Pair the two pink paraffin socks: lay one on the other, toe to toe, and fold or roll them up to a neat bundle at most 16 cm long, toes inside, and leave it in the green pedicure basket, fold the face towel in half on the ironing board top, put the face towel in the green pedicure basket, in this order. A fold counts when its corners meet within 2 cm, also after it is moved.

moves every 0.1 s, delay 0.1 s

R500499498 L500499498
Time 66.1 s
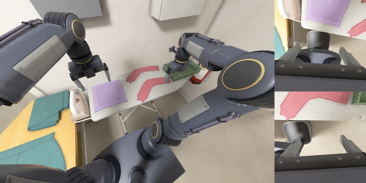C553 R558608358500600500588500547110e557532282 L452583324500600500588500547110e433531248 E471554

B502496498
R500499499 B506485494
B511470488
B515458483
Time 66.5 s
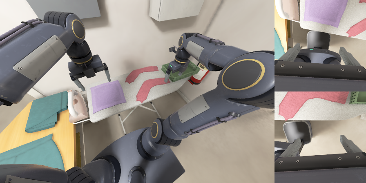C553 R559607359500600500588500547110e557532282 L452582325501600500588499547110e433531248 E471554

B518450480
B519448479
B518450480
B516456482
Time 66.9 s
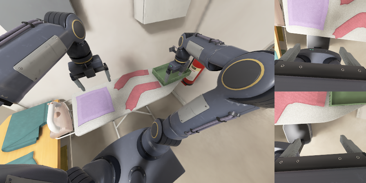C553 R558608358500600500588500547110e555532280 L452583324500600500588500547110e431531245 E471554

B513467486
B508480491
hold
hold
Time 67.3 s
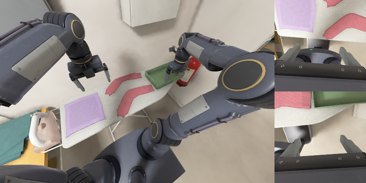C553 R558608358500600499588501547110e556532280 L451583324500600500588500547110e432531247 E471554

hold
L501500501
hold
hold
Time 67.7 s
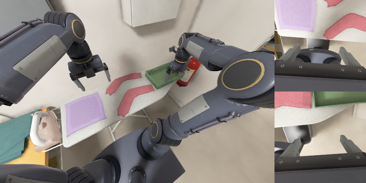C553 R558608358500600500588500547110e557532282 L452583324500600500588500547110e433531248 E471554

hold
hold
E513500
E537499
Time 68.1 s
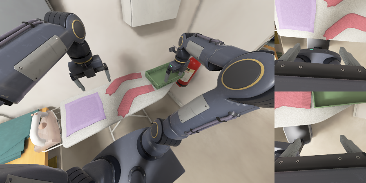C553 R559608358500600500588500547110e557532282 L452583324500600500588500547110e433531249 E471554

E559498
E565498
E549498
hold
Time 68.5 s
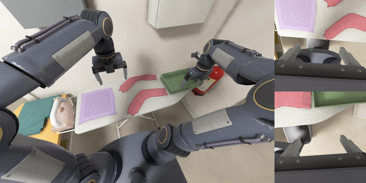C553 R585608341500600500597500525110e566532267 L474583333500600500597500526110e438531263 E484553

hold
hold
hold
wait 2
R495505508500493500460 L500510504500506500460
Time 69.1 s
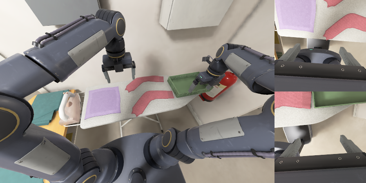C553 R592608335500600500598500519110e568532263 L480583334500600500598500519110e440531267 E488553

R489511519500484500460 L501521510500513500460
R485517529500478500460 L502530517500519500460
R482519534500474500460 L502536520500524500460
R480522537500470500460 L502541522500527500460
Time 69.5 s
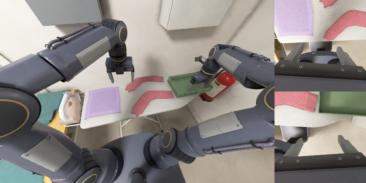C553 R588613343500600500592500539090e571533270 L480591338500600500600500502086e441532271 E488553

R480522538501470500468 L503541522501527499472
R480521537501471500500 L503541522501526499500
R480521536501470500500 L502541521500526500500
R480521537501471500500 L502540522500526500500
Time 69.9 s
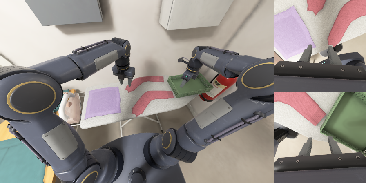C553 R580623360500600499566501576044e575538287 L482610348500600500592500462044e444536282 E488553

R480521537501471500500 L503541523501527500500
R480521537501470500500 L503542523501527500500
R480522537501470500500 L502542522500526500500
R480526538500470500500 L502543523500524500500
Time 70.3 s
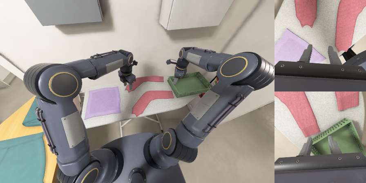C553 R572633377500600500526500597044e576546304 L484628359500600500570500428044e446544295 E488553

R480530538500472500500 L503543524501522499500
R481534535501475500500 L503540524501519499500
R483536530501479500500 L503536523501515500500
R488531522501485500500 L502529518501510500500
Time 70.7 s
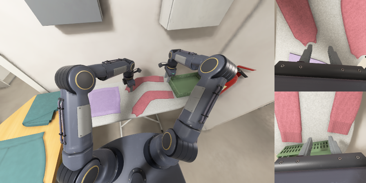C553 R563646394500600499483501599044e575559321 L485647369500600500542500409044e449556308 E488553

R492522514501492500500 L502519512500506500500
R496511506501496500500 L500509505
R498502501
L499499499
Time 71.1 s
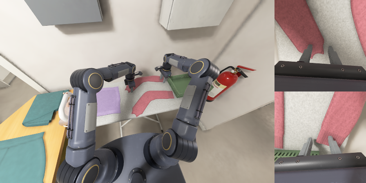C553 R560657401500600499468500595044e573568329 L486657375500600499532499405044e451564314 E488553

hold
hold
hold
L499498498
R499498498
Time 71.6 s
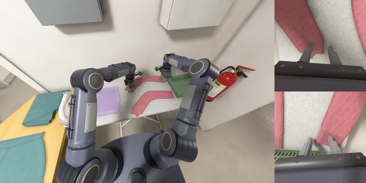C553 R560657401500600500468500595044e573568330 L486657376500600500532500405044e451565314 E488553

hold
hold
hold
R499502499 L499502498
R497507499 L498508498501500499500
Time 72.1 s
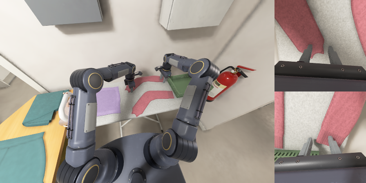C553 R560657401500600500468500595044e573568329 L486657376500600500532500405044e451564314 E488553

R497510499500500499500 L497511499
R498509499 L498509499
R499506499 L499506499
R499505499
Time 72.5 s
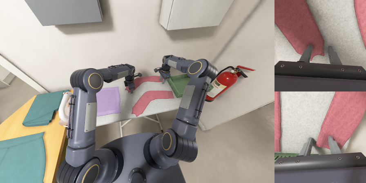C553 R559660402500600500468500595044e572569331 L486660376500600501532501405043e451565315 E488553

R499505500500500500460 L498505500499500500460
R499505501499500500460 L498505501499500500460
R498505502499500500460 L498505502499500500460
R498504502499500500460 L497504503
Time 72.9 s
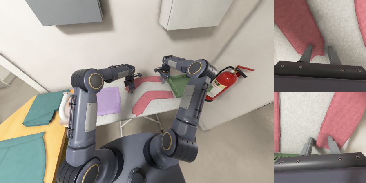C553 R559660403500600501468499595034e572570332 L486660377500600501532501405042e451566316 E488553

R499503499 L497503502
L499502498499500500469
hold
hold
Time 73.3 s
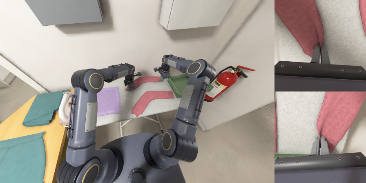C553 R558660404500600501468499595003e572570332 L485660378500600502532502405003e451566315 E488553

R501503496
hold
hold
R501503496499500499500
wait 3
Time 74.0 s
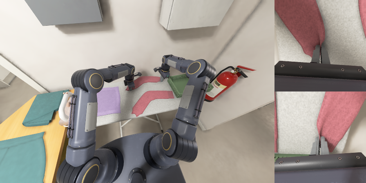C553 R558660403500600501468499595003e572570332 L485660378500600502532502405003e451566315 E488553

R500488495 L500488493
R499472493499499500500 L500472490498499499500
R497456493500498500500 L499456489499498499500
R497448492500498500500 L498448488500498500500
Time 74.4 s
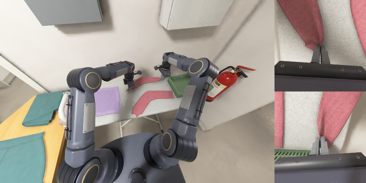C553 R558652402500600500467500594003e572567329 L485652375501600500533500406003e450563313 E488553

R496444492499497500500 L499445487500498500500
R496446492499497500500 L499447486499497500500
R495449489500497500500 L498449482499496500500
R494457485500496500500 L498457475499496500500
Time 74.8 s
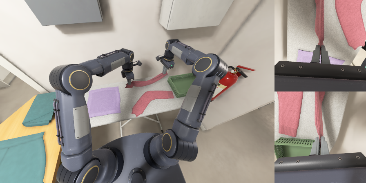C553 R557628399500600500463500593003e570558323 L485628369501600500537500407003e447552304 E488553

R493473483499495499500 L499474471499495500500
R494490485499495499500 L499490473499495500500
R496498491 L498499483
hold
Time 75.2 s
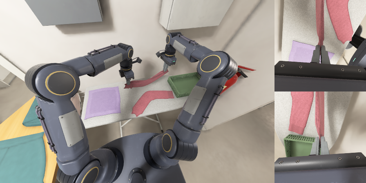C553 R554619393501600499457501590003e570552317 L484619359501600499543499410003e444544295 E488553

L500500499
hold
hold
R499499498
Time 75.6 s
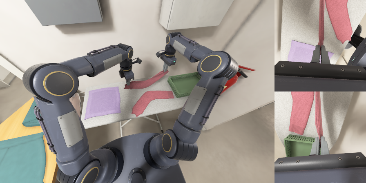C553 R554619393501600499457501590003e570552317 L484619358501600498543498410003e443544294 E488553

hold
hold
R502510493501499501500 L502511493501500500500
R505522486 L505522487502500501500
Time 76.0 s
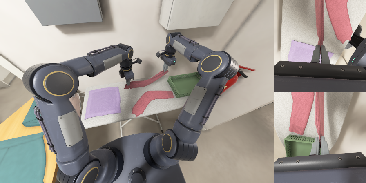C553 R554620392500600499457501590003e570552316 L485619358501600499543499410003e444544294 E488553

R509525480 L509525480
R511524477 L511525476
R512524475 L511524474
R511524474 L511523474
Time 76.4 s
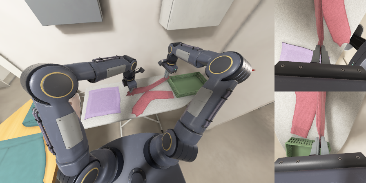C553 R558631384500600500456500590003e574549311 L489631350500600500543500410003e444542292 E488553

R511524474 L511524475
R511524475 L511525475
R511524476 L511525476
R511525476 L510526476
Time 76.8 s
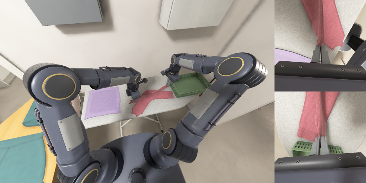C553 R563642373500600500457500590003e577547305 L494642339500600500543500410003e447542291 E488553

R511525477 L510526476
R510525477 L510525478
R509523479 L509522479
R508518482501500500531 L507519481500499500531
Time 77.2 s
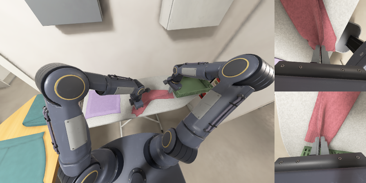C553 R568654363500600500457500590003e579547303 L498654329500600500543500410003e452543292 E488553

R505510487 L505510487
R503502491500500500500 L503503491
R501499495
L500499498
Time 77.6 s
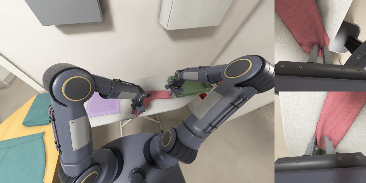C553 R570658358499600500457499590031e580546301 L501658324499600500544500410021e456543292 E488553

hold
hold
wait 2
R503498493 L503499493
R506497487 L506498486
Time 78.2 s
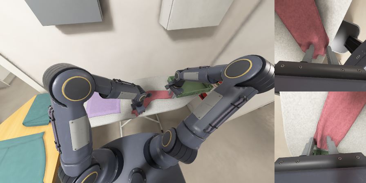C553 R570658358499600500457500590034e580546301 L501657324500600500544500410034e456543292 E488553

R508495482 L507495481
R505492481 L506491482
R492486483500503500500 L495483490500496500500
R476481487500507500500 L481476499500491500500
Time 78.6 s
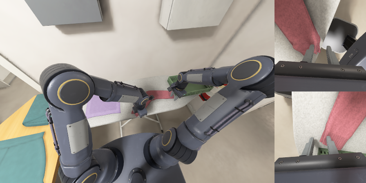C553 R573656352499600500456499590034e580543295 L503655318500600500544500410034e457541288 E488553

R461478487500512499500 L470467504500487499500
R453479484500517499540 L465463506500485499522
R449485482501522500540 L460464508500483500500
R446492481501527500540 L455468510500482501500
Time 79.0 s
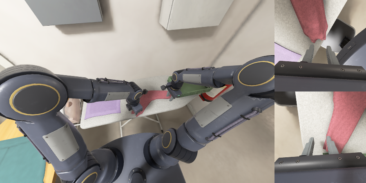C553 R558647346501600501473500596034e575538288 L493642319501600500559500419034e445535279 E488553

R447497482500529500540 L452475511500481500500
R448499482501529500540 L450481513500480500500
R447499482501530500532 L449483514500479500500
R446500481501531500500 L448483514500478500500
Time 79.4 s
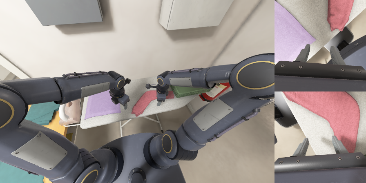C553 R535645339502600502514498599072e570537289 L472631325501600500580500439056e433533269 E488553

R447501481501530500500 L449484514500479501500
R448504481501528501500 L450484514500480501500
R451512483501523501500e470506527 L451484514500480500500
R457520485501517501500e466509530 L454485513500481500500
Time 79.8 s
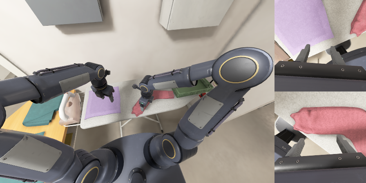C553 R512646331503600503555496583090e561537298 L450624332500600500595500468056e426533264 E488553

R470522489501509501500 L465489510500486501500
R481520493 L475491506500490501500
R492512496 L488495502500494500500
L497498500
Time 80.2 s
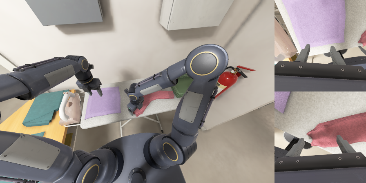C553 R498655327504600503568495574090e548541309 L434619337500600500600500490056e424533264 E488553

hold
hold
hold
hold
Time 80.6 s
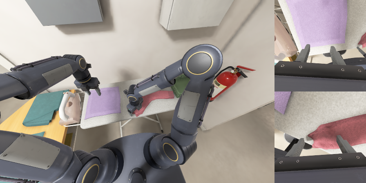C553 R497656327503600504568495574090e547541309 L433618337501600500600499492056e423533264 E488553

hold
R501500500 L502500500
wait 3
R500500499
R500505499500501500500
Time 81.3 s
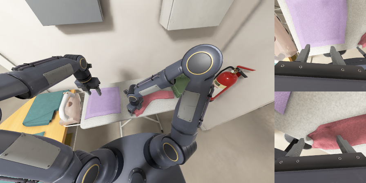C553 R497657327503600504568495574090e547541309 L433618337501600500600499492056e424533264 E488553

R500510499
R500510499
R501507499500500500460
R503504502500500499460
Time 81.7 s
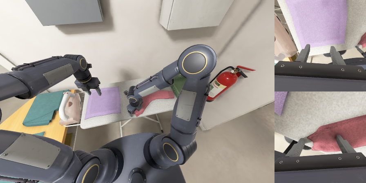C553 R497660327503600503568496573090e545542312 L433618337501600500600499492056e424533264 E488553

R506503505501500499460
R509502508502500498500
R510501509503501498460
R509501508503501498490
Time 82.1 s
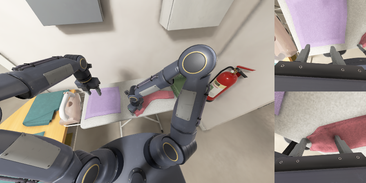C553 R499660328504600504568495573072e546542312 L433619338501600500600499492056e424533265 E488553

R508501507503500497490
R507501507503500496490
R508501507504500496490
R507502506505500496490
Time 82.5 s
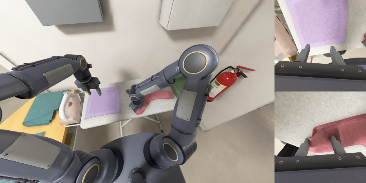C553 R502660332507599507568490573061e546542311 L433618338501600500600499492056e424533264 E488553

R509502508505501496490
R507501507503501497490
R504501504502500498490
R501501500501500499490
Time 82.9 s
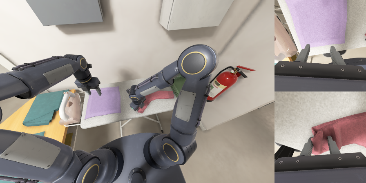C553 R504659334511599512567484572033e545541311 L433618338501600500600499492056e424533265 E488553

R501500499501500500490
R500500499501500500490
R500500499500500500491
R500500499500500500493
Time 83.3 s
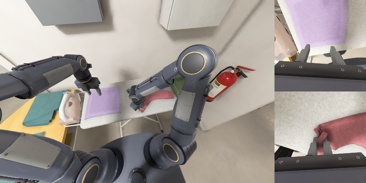C553 R504660334512598513567483572013e544541310 L433618337501600500600499492056e424533264 E488553

R500500499500501500495
hold
R500500499500500500500
hold
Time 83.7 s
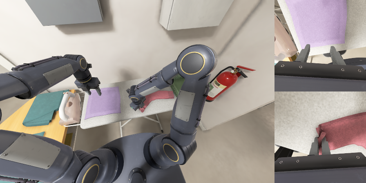C553 R504660334512598513567482572007e544541310 L433618337501600500600499492056e424533264 E488553

hold
R492493493
R484488487
R481488485
R482491486
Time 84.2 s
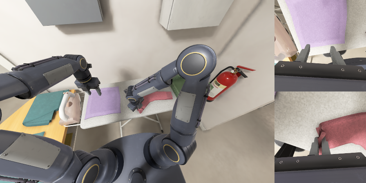C553 R500657331512598513567482572007e543541309 L433618337501600500600499492056e424533264 E488553

R488494492
hold
hold
R501500499
hold
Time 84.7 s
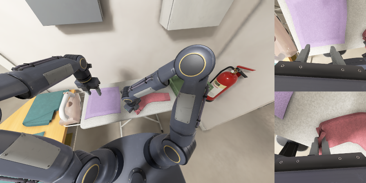C553 R496655329512598513567482572007e541540308 L433618337501600500600499492056e424533264 E488553

hold
R504488505499501501500
R509475511498503502500
R513469515498505503500
R514467518498505504500
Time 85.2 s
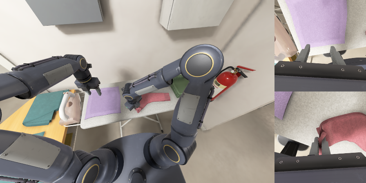C553 R498650331511599511569484571007e546539305 L433618337501600500600499492056e424533264 E488553

R518470523496506505500
R521477527495508505500
R524486529495510505500
R527494527496512506500
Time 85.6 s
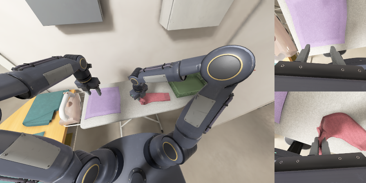C553 R505637341505600505576493564007e557537300 L433618337501600500600499492056e424533264 E488553

R531502523496515507500
R534509519496518508500
R535516514496519508500
R534521510496517508500
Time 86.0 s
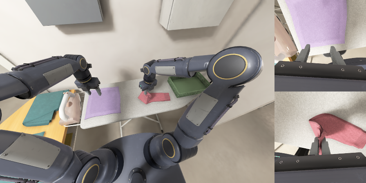C553 R518638351494600498589506546007e563539300 L433618337501600500600499492056e424533264 E488553

R531526508496512509500
R527528507497507509500
R521527505498504507500
R515523503498502506529
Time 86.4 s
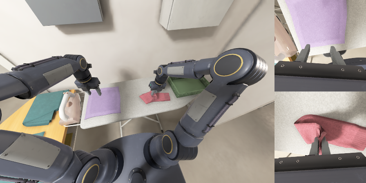C553 R532649356480598494594520527007e570542303 L433618337501600500600499492056e423533264 E488553

R511513502
R507503501
hold
hold
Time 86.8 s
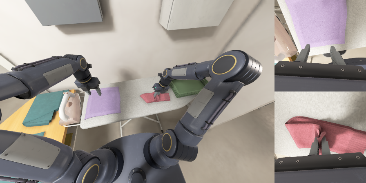C553 R537655357475597493593526525007e573546307 L433618337501600500600499492056e423533264 E488553

hold
hold
hold
hold
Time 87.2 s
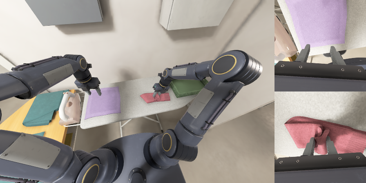C553 R537655357475597493593526525036e573546307 L433618337501600500600499492056e423533264 E488553

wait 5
R502499499
R512499500500503497500
R523498501501507494532
R531497501501509492500
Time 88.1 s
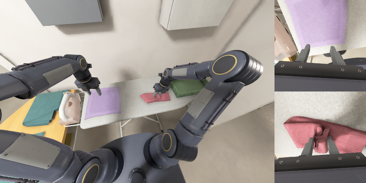C553 R540655357477597493594524524036e573545306 L433618337501600500600499492056e423533264 E488553

R534498501501511491500
R534499502502512491500
R533500502502511492500
R531503501502507494500
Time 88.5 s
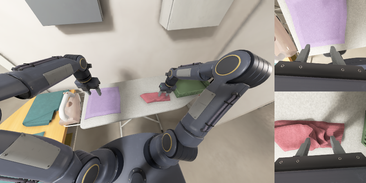C553 R554655358488599498599512509063e572543302 L433618337501600500600499492056e423533264 E488553

R526506500501504496500
R515504499
hold
hold
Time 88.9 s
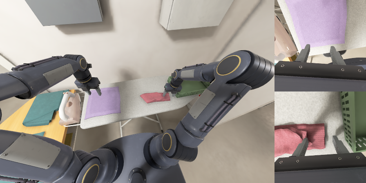C553 R564656358494600500600506501068e573543302 L433618337501600500600499492056e423533264 E488553

hold
R499500499
R499501499500500501495
R499505502500500502500
R499509505500500502500
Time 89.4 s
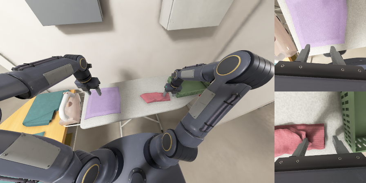C553 R564657358494600500600506501068e574543302 L433618337501600500600499492056e423533264 E488553

R499510504
R499507501500500501500
R495504499501500502460
R491503499500500504460
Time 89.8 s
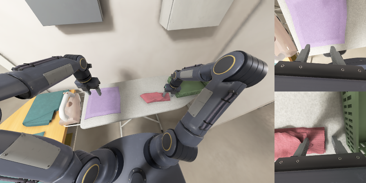C553 R564660360492600500600508501063e574545306 L433618338501600500600499492056e424533264 E488553

R486502499500499507460
R487501499500500508490
R488501498500500506490 L500499498
R488501498500500503490
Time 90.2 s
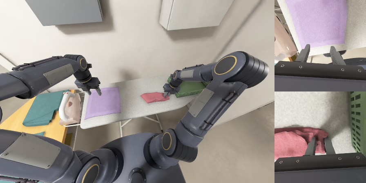C553 R560660360485599500599515501023e575546305 L433618338501600500600499492056e423533265 E488553

R492501498500500501492
R496501499500500501490
R497501499500500501490
R500500498500500500495
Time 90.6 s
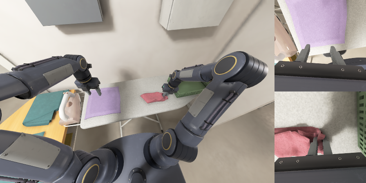C553 R557660360483598500598517501009e575546306 L433618337501600500600499492056e423533264 E488553

hold
R500501499500500500495
hold
hold
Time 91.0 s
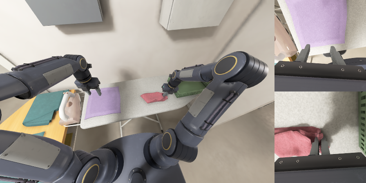C553 R557659360482598500598518501005e575546306 L433618337501600500600499492056e423533264 E488553

hold
R496487498501499498500
R490471498501498497500
R482462498501496495500
R475461498501495494500
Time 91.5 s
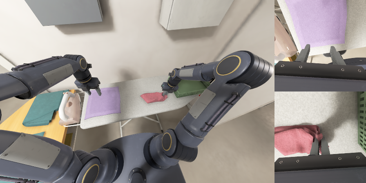C553 R555654360484599500599516503005e573543302 L433618337501600500600499492056e423533264 E488553

R467468497501493492500
R461478496501492490500
R458492493502490488500
R457503491503488486500
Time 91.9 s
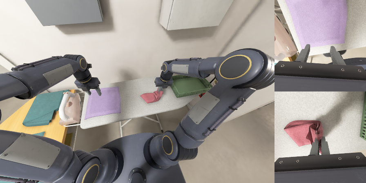C553 R541640359496600501599503513005e567539298 L433618337501600500600499492056e423533264 E488553

R460513489503489485500
R465520488504492485500
R471523489504495486500
R478522491504497488531
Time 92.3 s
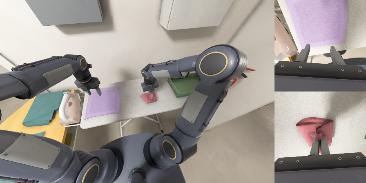C553 R524645355519598506594480528005e554540306 L433618337501600500600499492056e424533264 E488553

R486514494502499493500
R493504496
hold
R499499499500500500500
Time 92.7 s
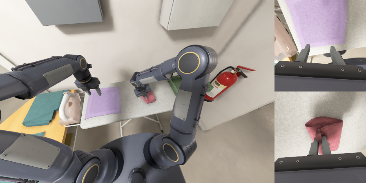C553 R517652353530595510590469529016e544542311 L433618337501600500600499492056e424533264 E488553

hold
hold
R501500499
hold
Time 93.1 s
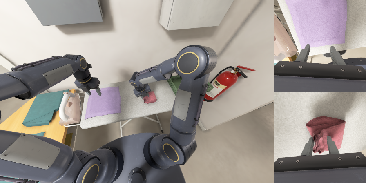C553 R517652353530595510590468529036e544542311 L433618337501600500600499492056e424533264 E488553

hold
hold
R494498497
R487496495
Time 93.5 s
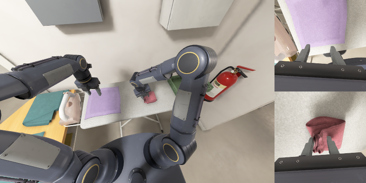C553 R517652353530595510590469529036e544542311 L433618337501600500600499492056e424533264 E488553

R482492493
R483489493500498500500
R492488496497490501500
R502488500493481502500
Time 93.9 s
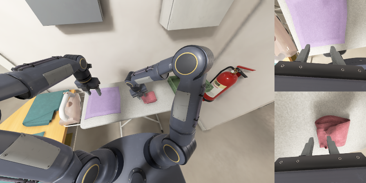C553 R509648350529595510589469532036e541542310 L433618337501600500600499492056e424533264 E488553

R508489503490472503500
R510491503490467503540
R511494503490465503540
R510496503491464504540
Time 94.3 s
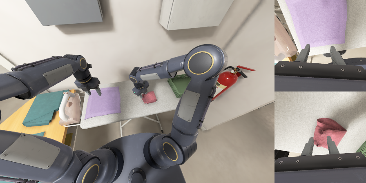C553 R513644352521597507568480571036e549541309 L433618337501600500600499492056e424533264 E488553

R510498504492464504540
R511499503492463504540
R510500503493462505540
R510500503494463505540e521506501
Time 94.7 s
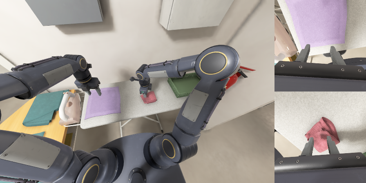C553 R517643353512599504521494598036e558541308 L433618337501600500600499492056e424533264 E488553

R510501503495464505540
R509501503496466505540
R507500502498472505540
R505500501499480504500
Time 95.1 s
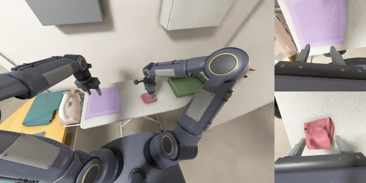C553 R521644355502600501470500595091e566544308 L433618337501600500600499492056e423533264 E488553

R503500500500489502500
R500499500500497500500
R500499499
hold
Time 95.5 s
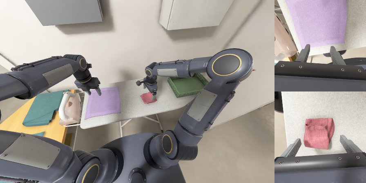C553 R522644355500600500457500590110e569544307 L433618337501600500600499492056e423533264 E488553

hold
hold
R503513497
R506527495
R506533496
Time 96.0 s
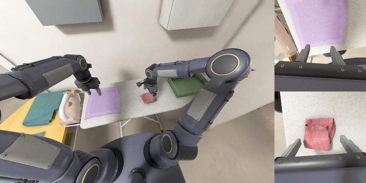C553 R523648355500600500457500590110e569545308 L433618337501600500600499492056e423533264 E488553

R503531498500500500460
R500520499500500500460
R499509499500500500460
R500503499500500500460
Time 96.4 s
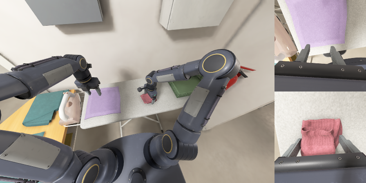C553 R524659354500600500457500590096e568549314 L433618337501600500600499492056e423533264 E488553

R500502499500500500490
R500501499500500500490
R501501498500500500490
R501501498500500500490
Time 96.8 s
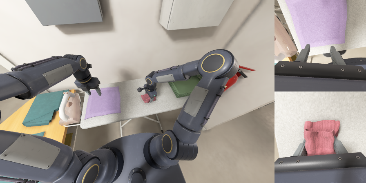C553 R524660354500600500457500590064e568549315 L433618337501600500600499492056e423533264 E488553

R501501498500500500490
R501501498499500500490
R501501498499500499490
R500501498499500499490
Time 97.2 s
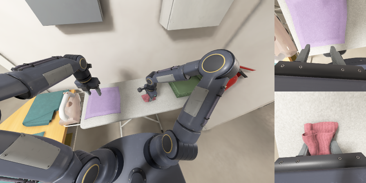C553 R524660355499600500457499590041e568549315 L433618337501600500600499492056e423533264 E488553

R500501497500500500490
R501501497500500500490
R501501498499500499490
R501501498499500499490
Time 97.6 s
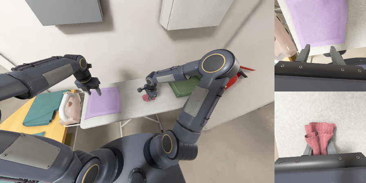C553 R524660354500600501457499590025e568549315 L433618337501600500600499492056e423533264 E488553

R501501498499500500490
hold
hold
hold
R506488501
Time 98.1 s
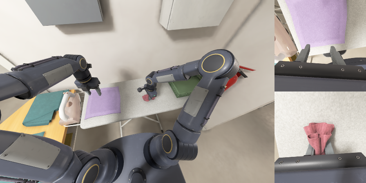C553 R524660355500600500457499590020e568549315 L433618337501600500600499492056e423533264 E488553

R513474504500501500500
R520462509500502500500
R526456512500503500500
R533459516500503500500
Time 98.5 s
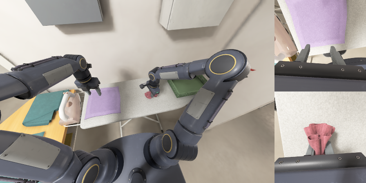C553 R529650357500600500458500591019e571546308 L433618337501600500600499492056e423533264 E488553

R541466520500503500500
R546479522500504499500
R550489524500505499500
R552496525500505500500
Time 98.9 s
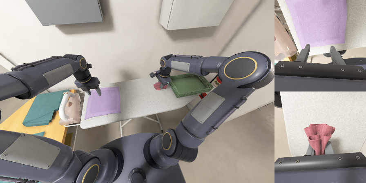C553 R546636365500600500463500593019e575543300 L433618337501600500600499492056e423533264 E488553

R552499526500505500500
R551501525500505499500
R551501524500505499500
R552501524501505499500
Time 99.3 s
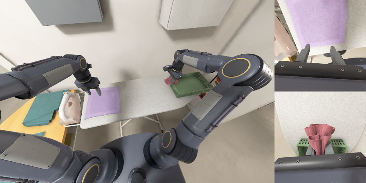C553 R569635376500600499470500595019e580548304 L433618337501600500600499492056e423533264 E488553

R551500524501504499500
R550500524500504500500
R545500522500504500500
R537500518501504499500
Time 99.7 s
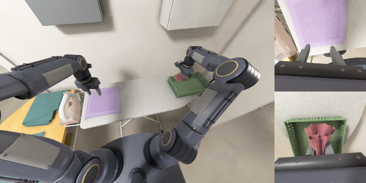C553 R592635387500600499476501597019e585556312 L433618337501600500600499492056e423533264 E488553

R526499512501503499500
R513499506
hold
R499498499
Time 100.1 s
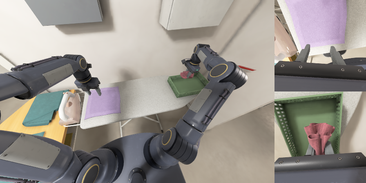C553 R604636393500600500480500598019e587563317 L433618337501600500600499492056e423533264 E488553

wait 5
R499498499
hold
R499499499
R499499499
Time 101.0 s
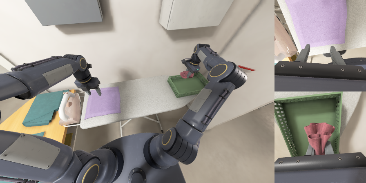C553 R604636393500600500480500598019e587563317 L433618337501600500600499492056e423533264 E488553

R503504500
R512511502500501500500
R519519503
R521524504
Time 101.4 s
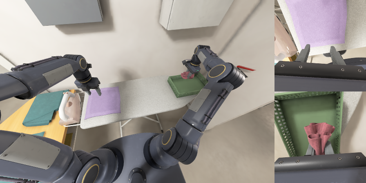C553 R608639394500600500481500598019e588565318 L433618337501600500600499492056e423533264 E488553

R518526503
R514529502
R510528501e509519506
R506525500
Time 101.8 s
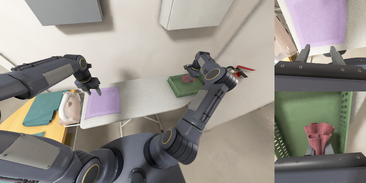C553 R615652395500600500481501598019e591574322 L433618337501600500600499492056e423533264 E488553

R503517498500500500540
R500507497500500500540
R500500496501500500540
R500499497500500500540
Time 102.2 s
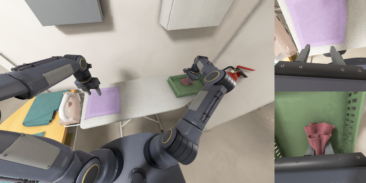C553 R616658395500600500481500598021e594578323 L433618337501600500600499492056e423533264 E488553

R499498498500500500540
R499499499500500500540
R499498499500500500531
R499499499
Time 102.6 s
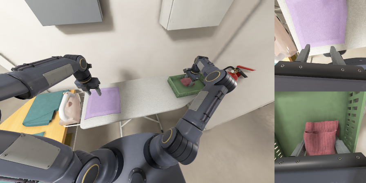C553 R616658394500600500481500598078e594578322 L433618337501600500600499492056e423533264 E488553

hold
hold
hold
hold
R500494497 L497501501500496500500
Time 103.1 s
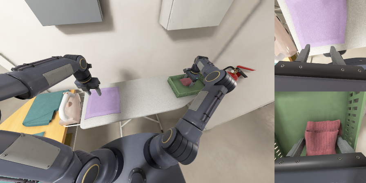C553 R616658394500600499481500598088e594578323 L433618337501600500600499492056e423533264 E488553

R500487495 L495503503500492500500
R498476496 L493505505500489500500
R495467497 L491506506500487500500
R490455498 L490506507500484500500
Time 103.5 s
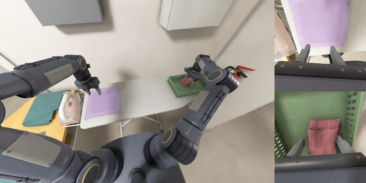C553 R616653393500600499481500598088e593575321 L431620339501600500600499503056e424533266 E488553

R481450497500500500468 L489507508500482500500
R466461495 L489507508500482500500
R451475494 L489508508500482500500
R442490494 L489508509500482500500
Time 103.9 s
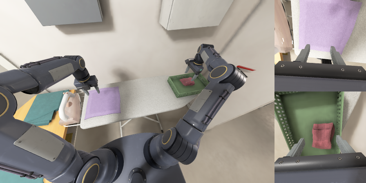C553 R608635393500600500481500598088e589565317 L427623343501600499596500528056e425535270 E488553

R440500495 L489508509500481500500
R440504495499500500500 L489507509500481501500
R439504494 L489507509500482501500
R439504494 L489507508500482500500e507505515
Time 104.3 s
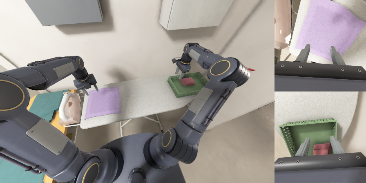C553 R582633391500600499481501598056e581557315 L423627347500600499584500554056e426536276 E488553

R440504494 L489508508500482500500e506506515
R439504494500500500500 L490507509500482500500
R441505495 L489507508500482500500
R441505495499500500500 L490508508500482501500
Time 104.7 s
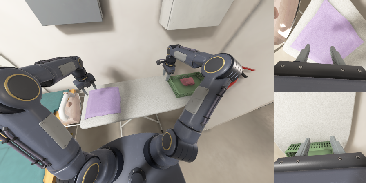C553 R556635389501600499481501598056e573554317 L418630352501600498566501575056e428538282 E488553

R441504494 L490508508499482501500
R440504494 L490507509500482500500
R440504494e475508516 L490507509500482500500
R440504495 L489508509500482501500
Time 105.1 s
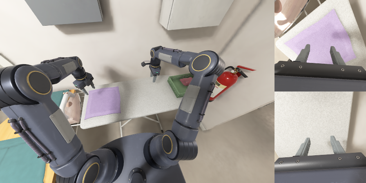C553 R529638388501600498481502598056e563554322 L414634356501600498543502590056e430541288 E488553

R440505495 L489509509500482501500
R440505494 L488510510500482500500
R440504494499500500500 L487512511500481500500
R440504495 L487516512500481501500
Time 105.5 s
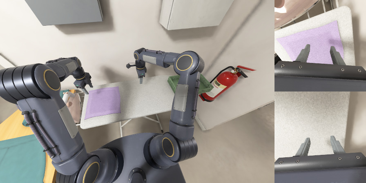C553 R503640386501600498481502598056e550558329 L409638360501600497516503599056e430545294 E488553

R440506495 L486518513500482501500
R440509494 L485521513500484501500
R442514494 L485524513500487500500
R449522495 L488522511500492500500
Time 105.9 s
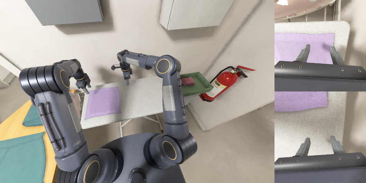C553 R476643384501600497481504598056e531566334 L403646367500600497489503599056e430553303 E488553

R455528496 L491519509500496500500
R468526497 L494514506
R478521497 L496511504
R490510499 L498505502
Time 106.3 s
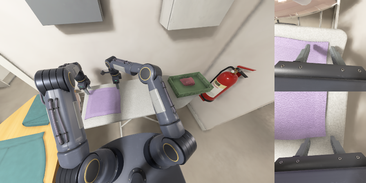C553 R457654383501600496481504598056e515577335 L398655371501600496481504598056e428560309 E488553

R498503499
L501499499
hold
hold
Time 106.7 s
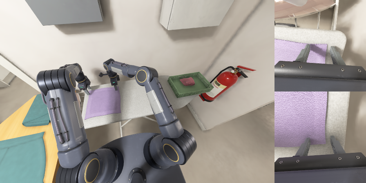C553 R454657383501600497481503598056e512580336 L398656372501600497481504598056e427562310 E488553

hold
R502499499
R503499499
hold
hold
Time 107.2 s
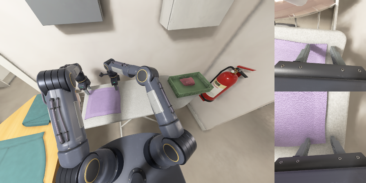C553 R455657383501600497481503598056e513580336 L398656372501600497481504598056e427562310 E488553

hold
R501502499500501500500 L502502499
R503507498 L504508500500501501500
R504510497499501500500 L504511501
R503508498 L503510500
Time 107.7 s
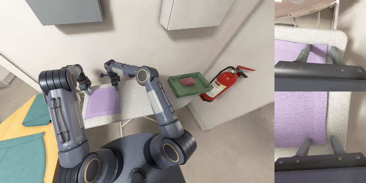C553 R455659383501600497482504598056e513580336 L398659372500600496482504598056e428562311 E488553

R502506497500500500460 L501506497500500500460
R503505493499500500460 L502505493499500500460
R503504489498500499460 L503504490498500499460
R503504487497500499500 L503503488497500499460
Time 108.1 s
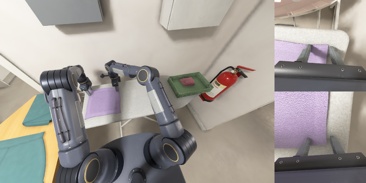C553 R455660382500600495483505598049e514580337 L399660371500600495482505598045e428563312 E488553

R503503490496500499490 L503502490495500499490
R503502492493500499490 L502501492493500499490
R502502495493500498492 L502501494493500499494
R502502495496500499493 L502502494496500499494
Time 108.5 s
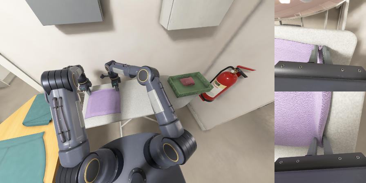C553 R456660378502599486483514598015e514580337 L399660367502599487483513598012e428564312 E488553

R502502496499500500493 L501502497499500500492
L501502498500500500494
hold
hold
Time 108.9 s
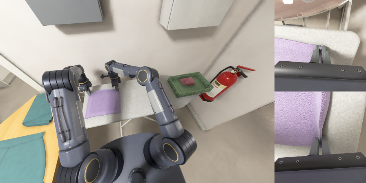C553 R456660377502599484483516597007e513582337 L400660366502599485483515597006e428564313 E488553

hold
hold
hold
R502489494501500499500 L501489494
R503476487503500500500 L502476488502500501500
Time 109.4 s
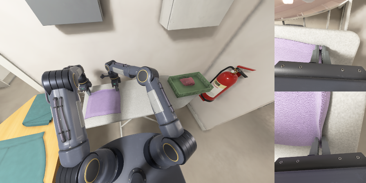C553 R456659376502599484483516597007e513581337 L400659366502599485483515597005e428564312 E488553

R505467480505500501500 L504467480504500501490
R506467475505500501500 L506466475505500501500
R506472470506500501500 L506471471506499501500
R507478467507500501500 L506478468506500501500
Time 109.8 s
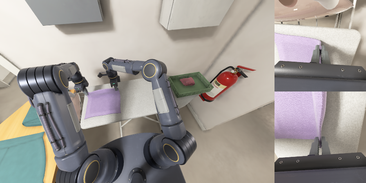C553 R458646367502600491483509598007e519568332 L401646357501600491482509598004e429552301 E488553

R507484468506500501500 L506484468506500501500
R506490474505500501500 L506490474505500501500
R504496485 L504496486
hold
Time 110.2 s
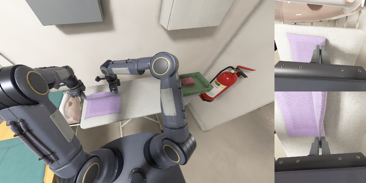C553 R460640356500600500483500599007e526555324 L403640345500600500482500598004e430540286 E488553

L500500500
hold
hold
hold
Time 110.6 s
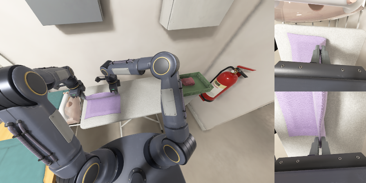C553 R460641355500600500483500599007e526554323 L403640345500600499482501598004e430539284 E488553

L501499499
hold
R502501494 L502501494
R504504482 L503505482
R505508472 L504508472501501500500
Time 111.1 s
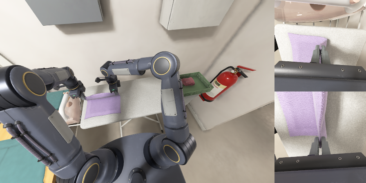C553 R461641353500600500483500599007e526554322 L404641343500600499482501598004e430539284 E488553

R506512466 L505512467
R507517467 L506517468
R507522471 L505522471
R505524477 L504524477
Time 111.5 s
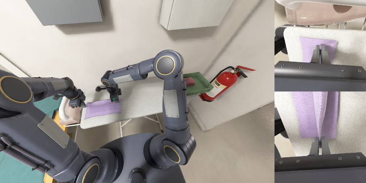C553 R463648340500600500483500599007e527550319 L405648330500600500483500599004e428536277 E488553

R504524482 L503524482
R504519487500500500517 L502518487501500501520
R503508492 L502507492
R502500495 L501500495500500500500
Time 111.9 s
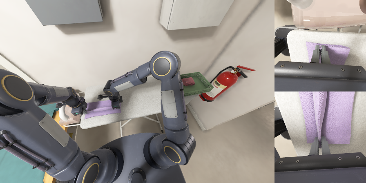C553 R464657333500600500483500599007e525551319 L406657323500600501483499599004e427537278 E488553

hold
hold
hold
hold
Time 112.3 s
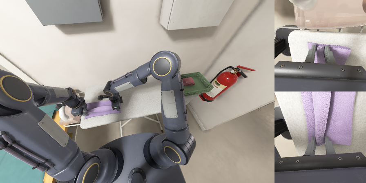C553 R464657332500600500483500599024e525550319 L406657322500600500483500599024e427537278 E488553

hold
hold
R501500495500500500512 L502499495500500500512
R502500490 L503499490
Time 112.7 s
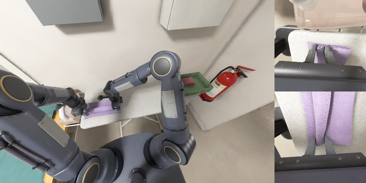C553 R464657332500600500483500599024e525550319 L406657322500600500483500599024e427537278 E488553

R504499484 L504499485
R505499481 L504499481
R504499479 L505499479
R504497479 L504498479
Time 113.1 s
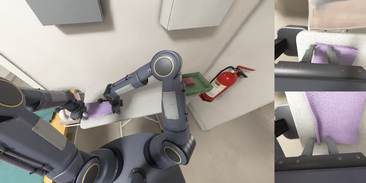C553 R465657325500600500483500599036e525548316 L408657315500600500483500599036e426535273 E488553

R504492482 L504492483
R503487487500501500500 L503486487500502500500
R501482498500510501500 L502482498500510500500
R499481509499520501524 L500480509500520499524
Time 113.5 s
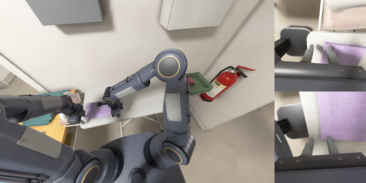C553 R466653319500600500485500599036e526545313 L409653309500600500486500599036e425533264 E488553

R498484515499528502500 L499483515501528499500
R497488515499533502500 L498488516501533498500
R497491515499536502500 L499491515501536498500
R497495514498536502500 L500494514501536498500
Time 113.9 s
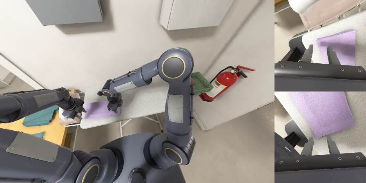C553 R465646325497600499530501595045e528543310 L408646316503600501530498595046e423533261 E488553

R497497513498535502500 L500497513502536498500
R497499512498535502500e496501500 L500499513502536498500
R498502512498536502500 L499501513503535499500
R498504514498536502500 L499504514503536499500
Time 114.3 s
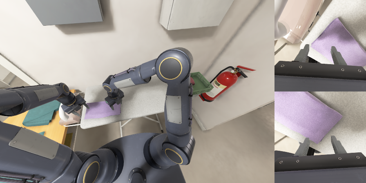C553 R463646331494600499575505566060e527542308 L408645322506600501575495566060e421534265 E488553

R497508514497534501500 L499509514503535499500
R497514514497531501500 L499514514503532499500
R498521511498522501500 L500520512502522499500
R500523508499511501500 L500523508501511499500
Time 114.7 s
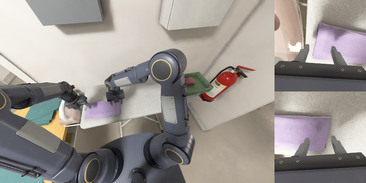C553 R462651338492600498597509523060e523544309 L407651328508600502597491522060e418537271 E488553

R501514504500504501500 L500514504501504500500
R501505500 L501504500
hold
R501499499 L501499499
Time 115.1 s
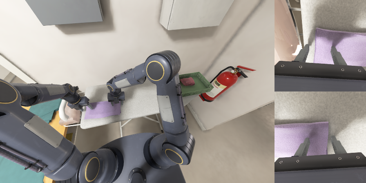C553 R462656339490600498598510517060e520546312 L407656330509600502598491516060e416540277 E488553

R501499500500500499500
R503501502501500497500 L500501502499500503500
R505502504501500495500 L500502503499500505500
R507505505501500494500 L500505504499500506500
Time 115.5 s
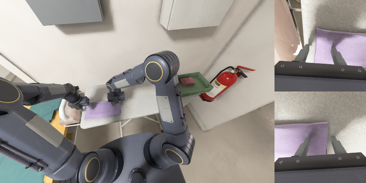C553 R463656340494600499598506517060e519547311 L407656331506600501598494516060e417540278 E488553

R507507505502500494500 L500507503499500506500
R505505504 L500505502
R502502502 L501502500
R502501504 L501501501
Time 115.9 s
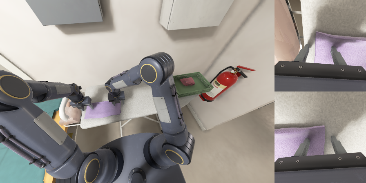C553 R464659342500600500599500517060e515548312 L406659332500600500599500516060e420541282 E488553

R502501506 L501501503
R502501507 L501501503
R501501507 L500501503
hold
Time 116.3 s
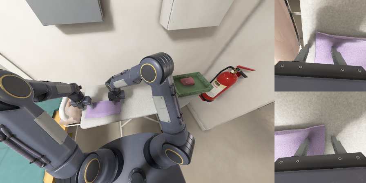C553 R464659344500600500598500517060e515549313 L407659333501600500599499516060e420541283 E488553

R502499502 L500500501
R502496501 L501496500
R502492500 L501492500
R501490494500500502500 L501491497501499498500
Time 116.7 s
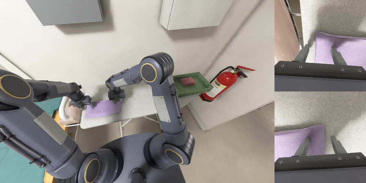C553 R464658345500600500599500517060e516549313 L407658333501600500599499516060e420541282 E488553

R499492488499500505500 L502491494501500496500
R498497486499500506500 L503496491501500495500
R499500488499500505500 L503500492501500494500
R500501493499500503500
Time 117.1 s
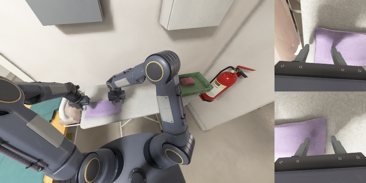C553 R464655340493600499598507517060e519546311 L407655331507600501598493516060e418540278 E488553

R500500497
hold
L501500499
R500499500
R496497503500500499500
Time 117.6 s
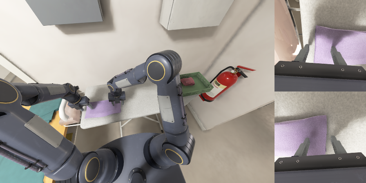C553 R463656339492600498598508517060e520546311 L407656330509600501598491516060e416540278 E488553

R491495507500500498500
R484496513501500496500
R480498517501500495500
R482502515501500496500
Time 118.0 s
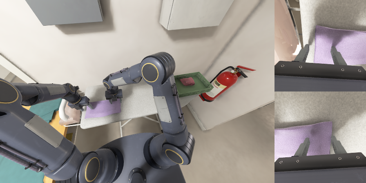C553 R458654344496600499598504517060e516548312 L407656330509600501598491516060e416540278 E488553

R488507510501500497500
R494509506
R499509503
R501506502
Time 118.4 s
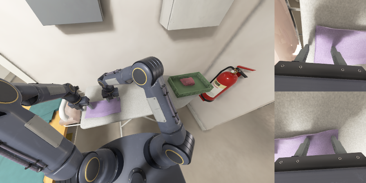C553 R453657348500600500599500517060e509554314 L407656330509600501598491516060e417540278 E488553

R502503501500499500500
R501501504500498500500
R500500506501497500500
R500499505
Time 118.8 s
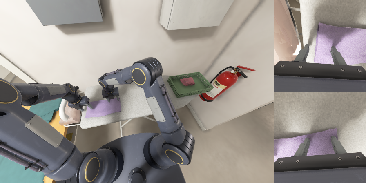C553 R453658350500600499598500519060e508555316 L407656330509600501598491516060e417540278 E488553

R501497502
R502491500
R505486497500500501500
R512488489499500503500
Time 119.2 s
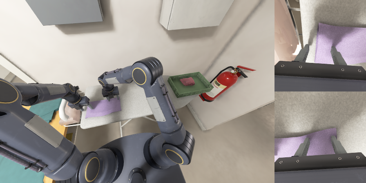C553 R453656351500600500598500520060e509555315 L407656330509600501598491516060e417540278 E488553

R520495482499501505500
R523502480499501506500
R521506482499501505500
R513505489499501503500
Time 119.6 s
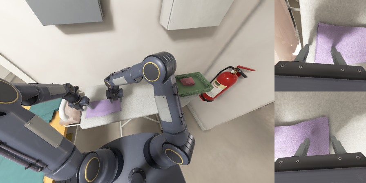C553 R461655344493600499598508519060e517548313 L407656330509600501598491516060e416540278 E488553

hold
hold
R501499499
R501500500 L501499500500499500500
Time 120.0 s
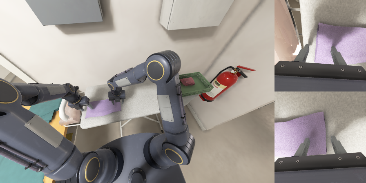C553 R463656342491600498598509518060e520547312 L407656330509600501598491516060e416540278 E488553

R499501504500498500500 L502500502500496500500
R497502508500496500500 L502502505501494500500
R498506505 L502506504501496500500
R499510501 L502510501
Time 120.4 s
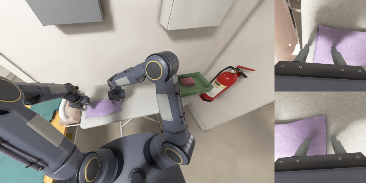C553 R462657344491600498597509522060e520548314 L408657332509600503597491522060e417540279 E488553

R500510499 L502510499
R500508499500500501460 L502507499500500500460
R497505498499500502460 L505505500500500498460
R493504497499500504460 L509503501500500496460
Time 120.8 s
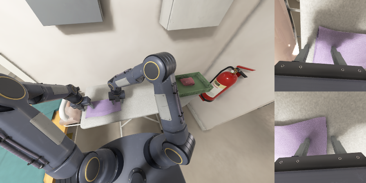C553 R461660345490600498597510522060e518550316 L407660332509600503597491523060e416542282 E488553

R489502496498500507500 L513501502501500493460
R485501495497499510500 L510500501502500492490
R484501494498499509500 L508502501502500494490
R486501495499499506460 L509501501501500496490
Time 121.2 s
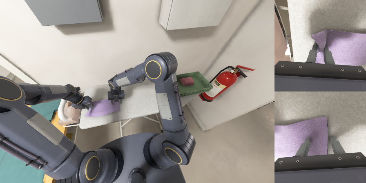C553 R458659344483599496596517522048e519550317 L412659333518598504596481522018e414542281 E488553

R491499497499500504490 L505500500500500499491
R498498498499500502490 L503500500500500500490
R502500499500500501491 L501500499500500500490
R502499499500500501490 L500500499500500500492
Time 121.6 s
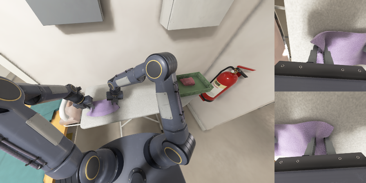C553 R455659343480598495595521522032e520551317 L414659333521598505595479522015e414542281 E488553

R501499499500500500490 L500501499500500501493
R501499500500500500490 L500500499500500501492
R501500500500500500494 L500500499501500500492
R501500499500500500493 L500501499500500500493
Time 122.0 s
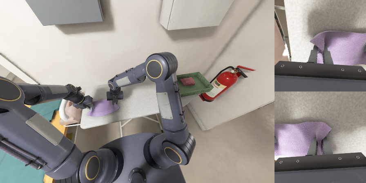C553 R455659343479598495595521522020e520551318 L414659333521598505595479522014e414542280 E488553

R500499499500500500493 L500500499500500501493
R501500499 L500500499500500501493
hold
hold
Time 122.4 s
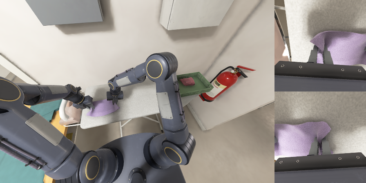C553 R455659343479598495595521522010e521551318 L414659333521598505595479522013e414542280 E488553

R501500499500500500495
R501500499500500500495
R501500499500500500495
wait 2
R505487501 L504488500
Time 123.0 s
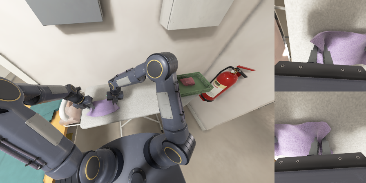C553 R455659343479598495595522522009e521551318 L414659333521598505595479522013e414542280 E488553

R509472502 L508473502
R512460503 L513460503500500500495
R515454504 L516453504500500500495
R522453507500500499500 L523452508500500500495
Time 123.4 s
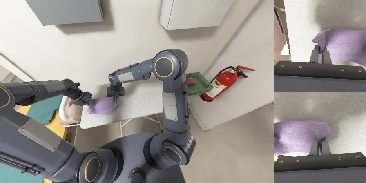C553 R459646344479598495595522522008e527546314 L418646334521598505595479522009e416539274 E488553

R530458509500501499500 L530458510
R537467512 L538467513500501501500
R544476514 L544476515
R548487516 L548487516
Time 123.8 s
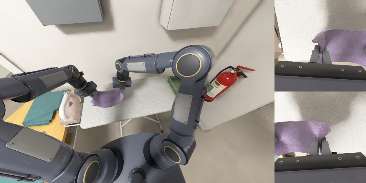C553 R473629349479598495595521521008e540540307 L432629340520598505596480521008e420535267 E488553

R549494516 L550495517
R551497517501501499500 L551498518500501500500
R552499517 L551499518
R551500516 L551500518
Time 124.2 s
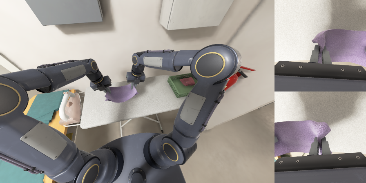C553 R495626356480598496596521520008e552538303 L454627347520598504596480521008e427535274 E488553

R551499517500501500500 L551500518
R549499516 L549500517501501500500
R545499514 L545499515
R536499511 L536499512
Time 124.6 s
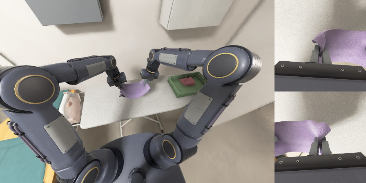C553 R516626363479598496596521520008e560538300 L476627355519598504596480520008e438538284 E488553

R527499509500501499500 L527500509
R513499504 L513500504
L503499500
hold
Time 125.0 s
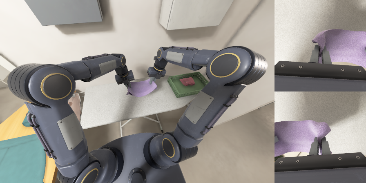C553 R526626366480598496596521519008e563539300 L486627358520598504596480520008e444540289 E488553

hold
R500500499
hold
L498499499
L497499499500501500500
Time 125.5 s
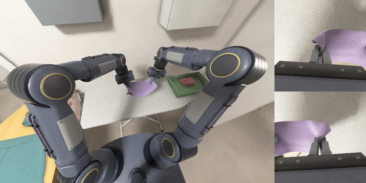C553 R526626366480598496596521519008e563539300 L486627358520598504596480520008e444540289 E488553

hold
L499500498500500500500
hold
L500499499
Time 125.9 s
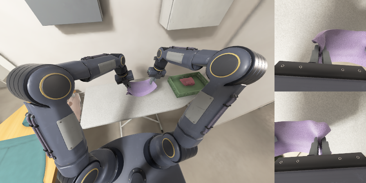C553 R526626366480598496596521519008e563539300 L485627358520598504596480519008e444540289 E488553

hold
hold
B500499500
B500494500
B500485500
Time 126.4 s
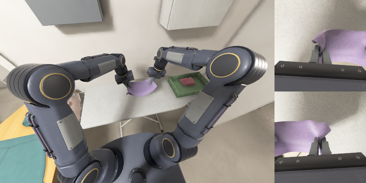C553 R526626366480598496596521519008e563539300 L485627358520598504596480519008e444540289 E488553

B500475500
B500467500
B500460500
B500453499
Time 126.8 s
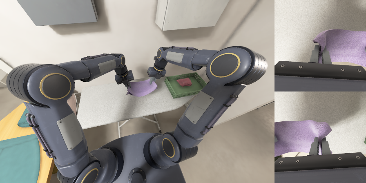C553 R527626366480598496596520519008e563539300 L485627358520598504596479519008e445540289 E488553

B500447499
B500441500
B500437500
B500433500
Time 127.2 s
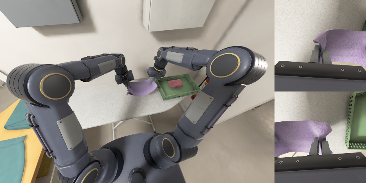C553 R526626366480598496596520519008e563539300 L485627358520598504596480519008e444540289 E488553

B500431499
B499431499
B499432500
B500433500
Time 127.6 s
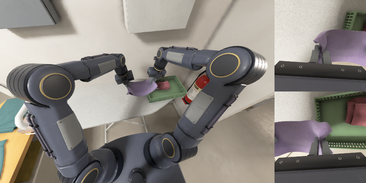C553 R526626366480598496596521519008e562539300 L485627358520598504596480519008e444540289 E488553

B500437500
B500440499
B500444500
B500451500
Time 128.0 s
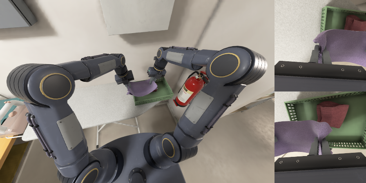C553 R526626366480598496596521519008e563539300 L485627358520598504596480519008e444540289 E488553

B500457500
B500465499
B500472500
B500481500
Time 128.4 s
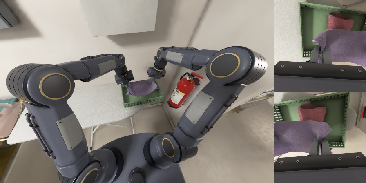C553 R526626366480598496596521519008e562538300 L485627358520598504596480519008e443540289 E488553

B500490500
hold
hold
hold
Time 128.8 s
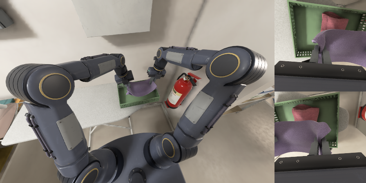C553 R526626366480598496596521519008e562538300 L485627358520598504596480519008e443540289 E488553

hold
hold
hold
hold
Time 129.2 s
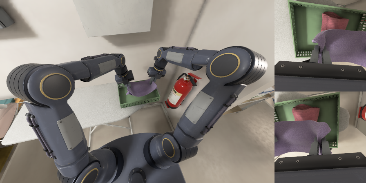C553 R526626366480598496596521519008e563539300 L485627358520598504596480519008e444540289 E488553

R495510498500500499500 L496509498500500501500
R492522498501499498500 L493520497500500502500
R491528499501499497500 L492527497499500502500
R492530499501500497500 L493529497499500503500
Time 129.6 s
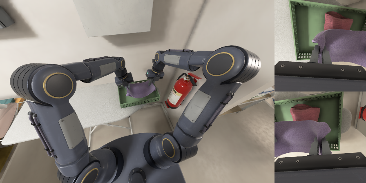C553 R524633366482598496596519520008e562539302 L484633358518598504596481520008e444541290 E488553

R494531498501500496500 L495530498499500504500
R497530498501500496500 L497530498500500505500
R498528499501500496500 L498528498500500504500
R500522499501500496514 L499522498499500503514
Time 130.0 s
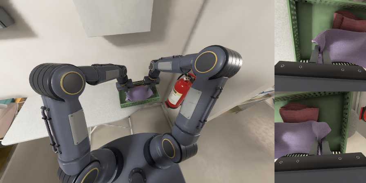C553 R522647365487599497597513520008e558542309 L482647357513599503597487520008e448545295 E488553

R502512499 L497513498
R503503500 L496503499
hold
hold
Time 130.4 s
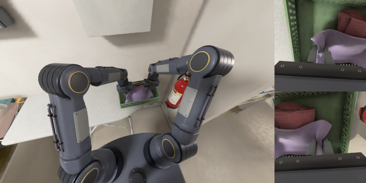C553 R523651366490599498597510520022e556544312 L481652357511599502597489520022e449547298 E488553

hold
hold
hold
hold
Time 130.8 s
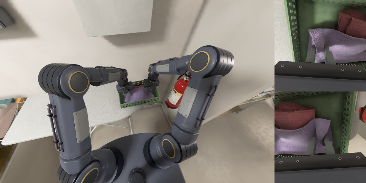C553 R523651366490599498597510520022e556544312 L481651357511599502597489520022e449547298 E488553

hold
R499499498 L500499498
R498499498
hold
L500499499
hold
R500499499500500500528 L500499499500500501528
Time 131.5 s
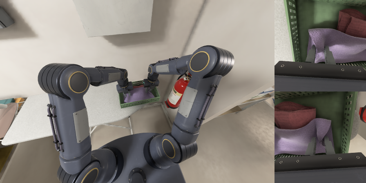C553 R523651366490599498597510520022e556544312 L481651357511599502597489520022e449547298 E488553

R503498500501500498500 L497499499500500503500
R506498501502500496500 L494498498500500505500
R507498501502500495500 L492498497499499505500
R508497501501500495500 L491497497499500505500
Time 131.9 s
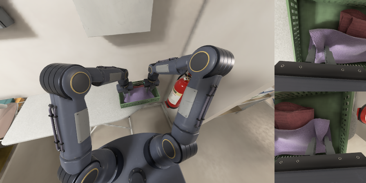C553 R524651366493600499598507520022e555543311 L480651357506600502598493520023e451546297 E488553

R506493500501500496500 L493493497499500504500
R503487499 L496487498
R502477498500500499500 L497477498500500501500
R502467498500500499500 L498467497
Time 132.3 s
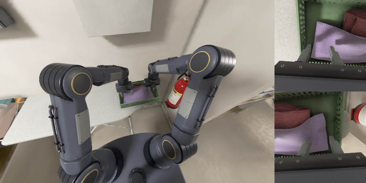C553 R527648366498600500598502521050e554542309 L477648356501600500598499521050e452545296 E488553

R505461492 L497461490500500501500
R509459486500500499500 L496460483
R511467484 L496468481
R510478486 L496478483
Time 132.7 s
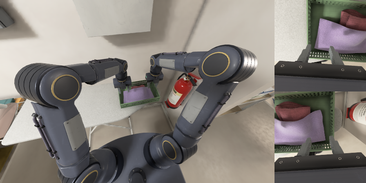C553 R529632363500600500598500520050e558537300 L476632352500600500598500521050e448539287 E488553

R506490492 L497490490
L498496496
hold
hold
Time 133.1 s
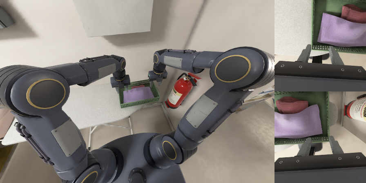C553 R532627360500600500598500521050e561536294 L475626348500600500598500521050e446537282 E488553

hold
hold
hold
hold
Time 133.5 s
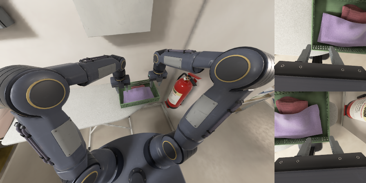C553 R532627360500600500598500520050e561536294 L475626348500600500598500521050e446537282 E488553

hold
hold
hold
hold
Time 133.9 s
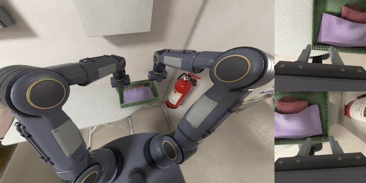C553 R532627360500600500598500520050e561536294 L475626348500600500598500521050e446537282 E488553

done
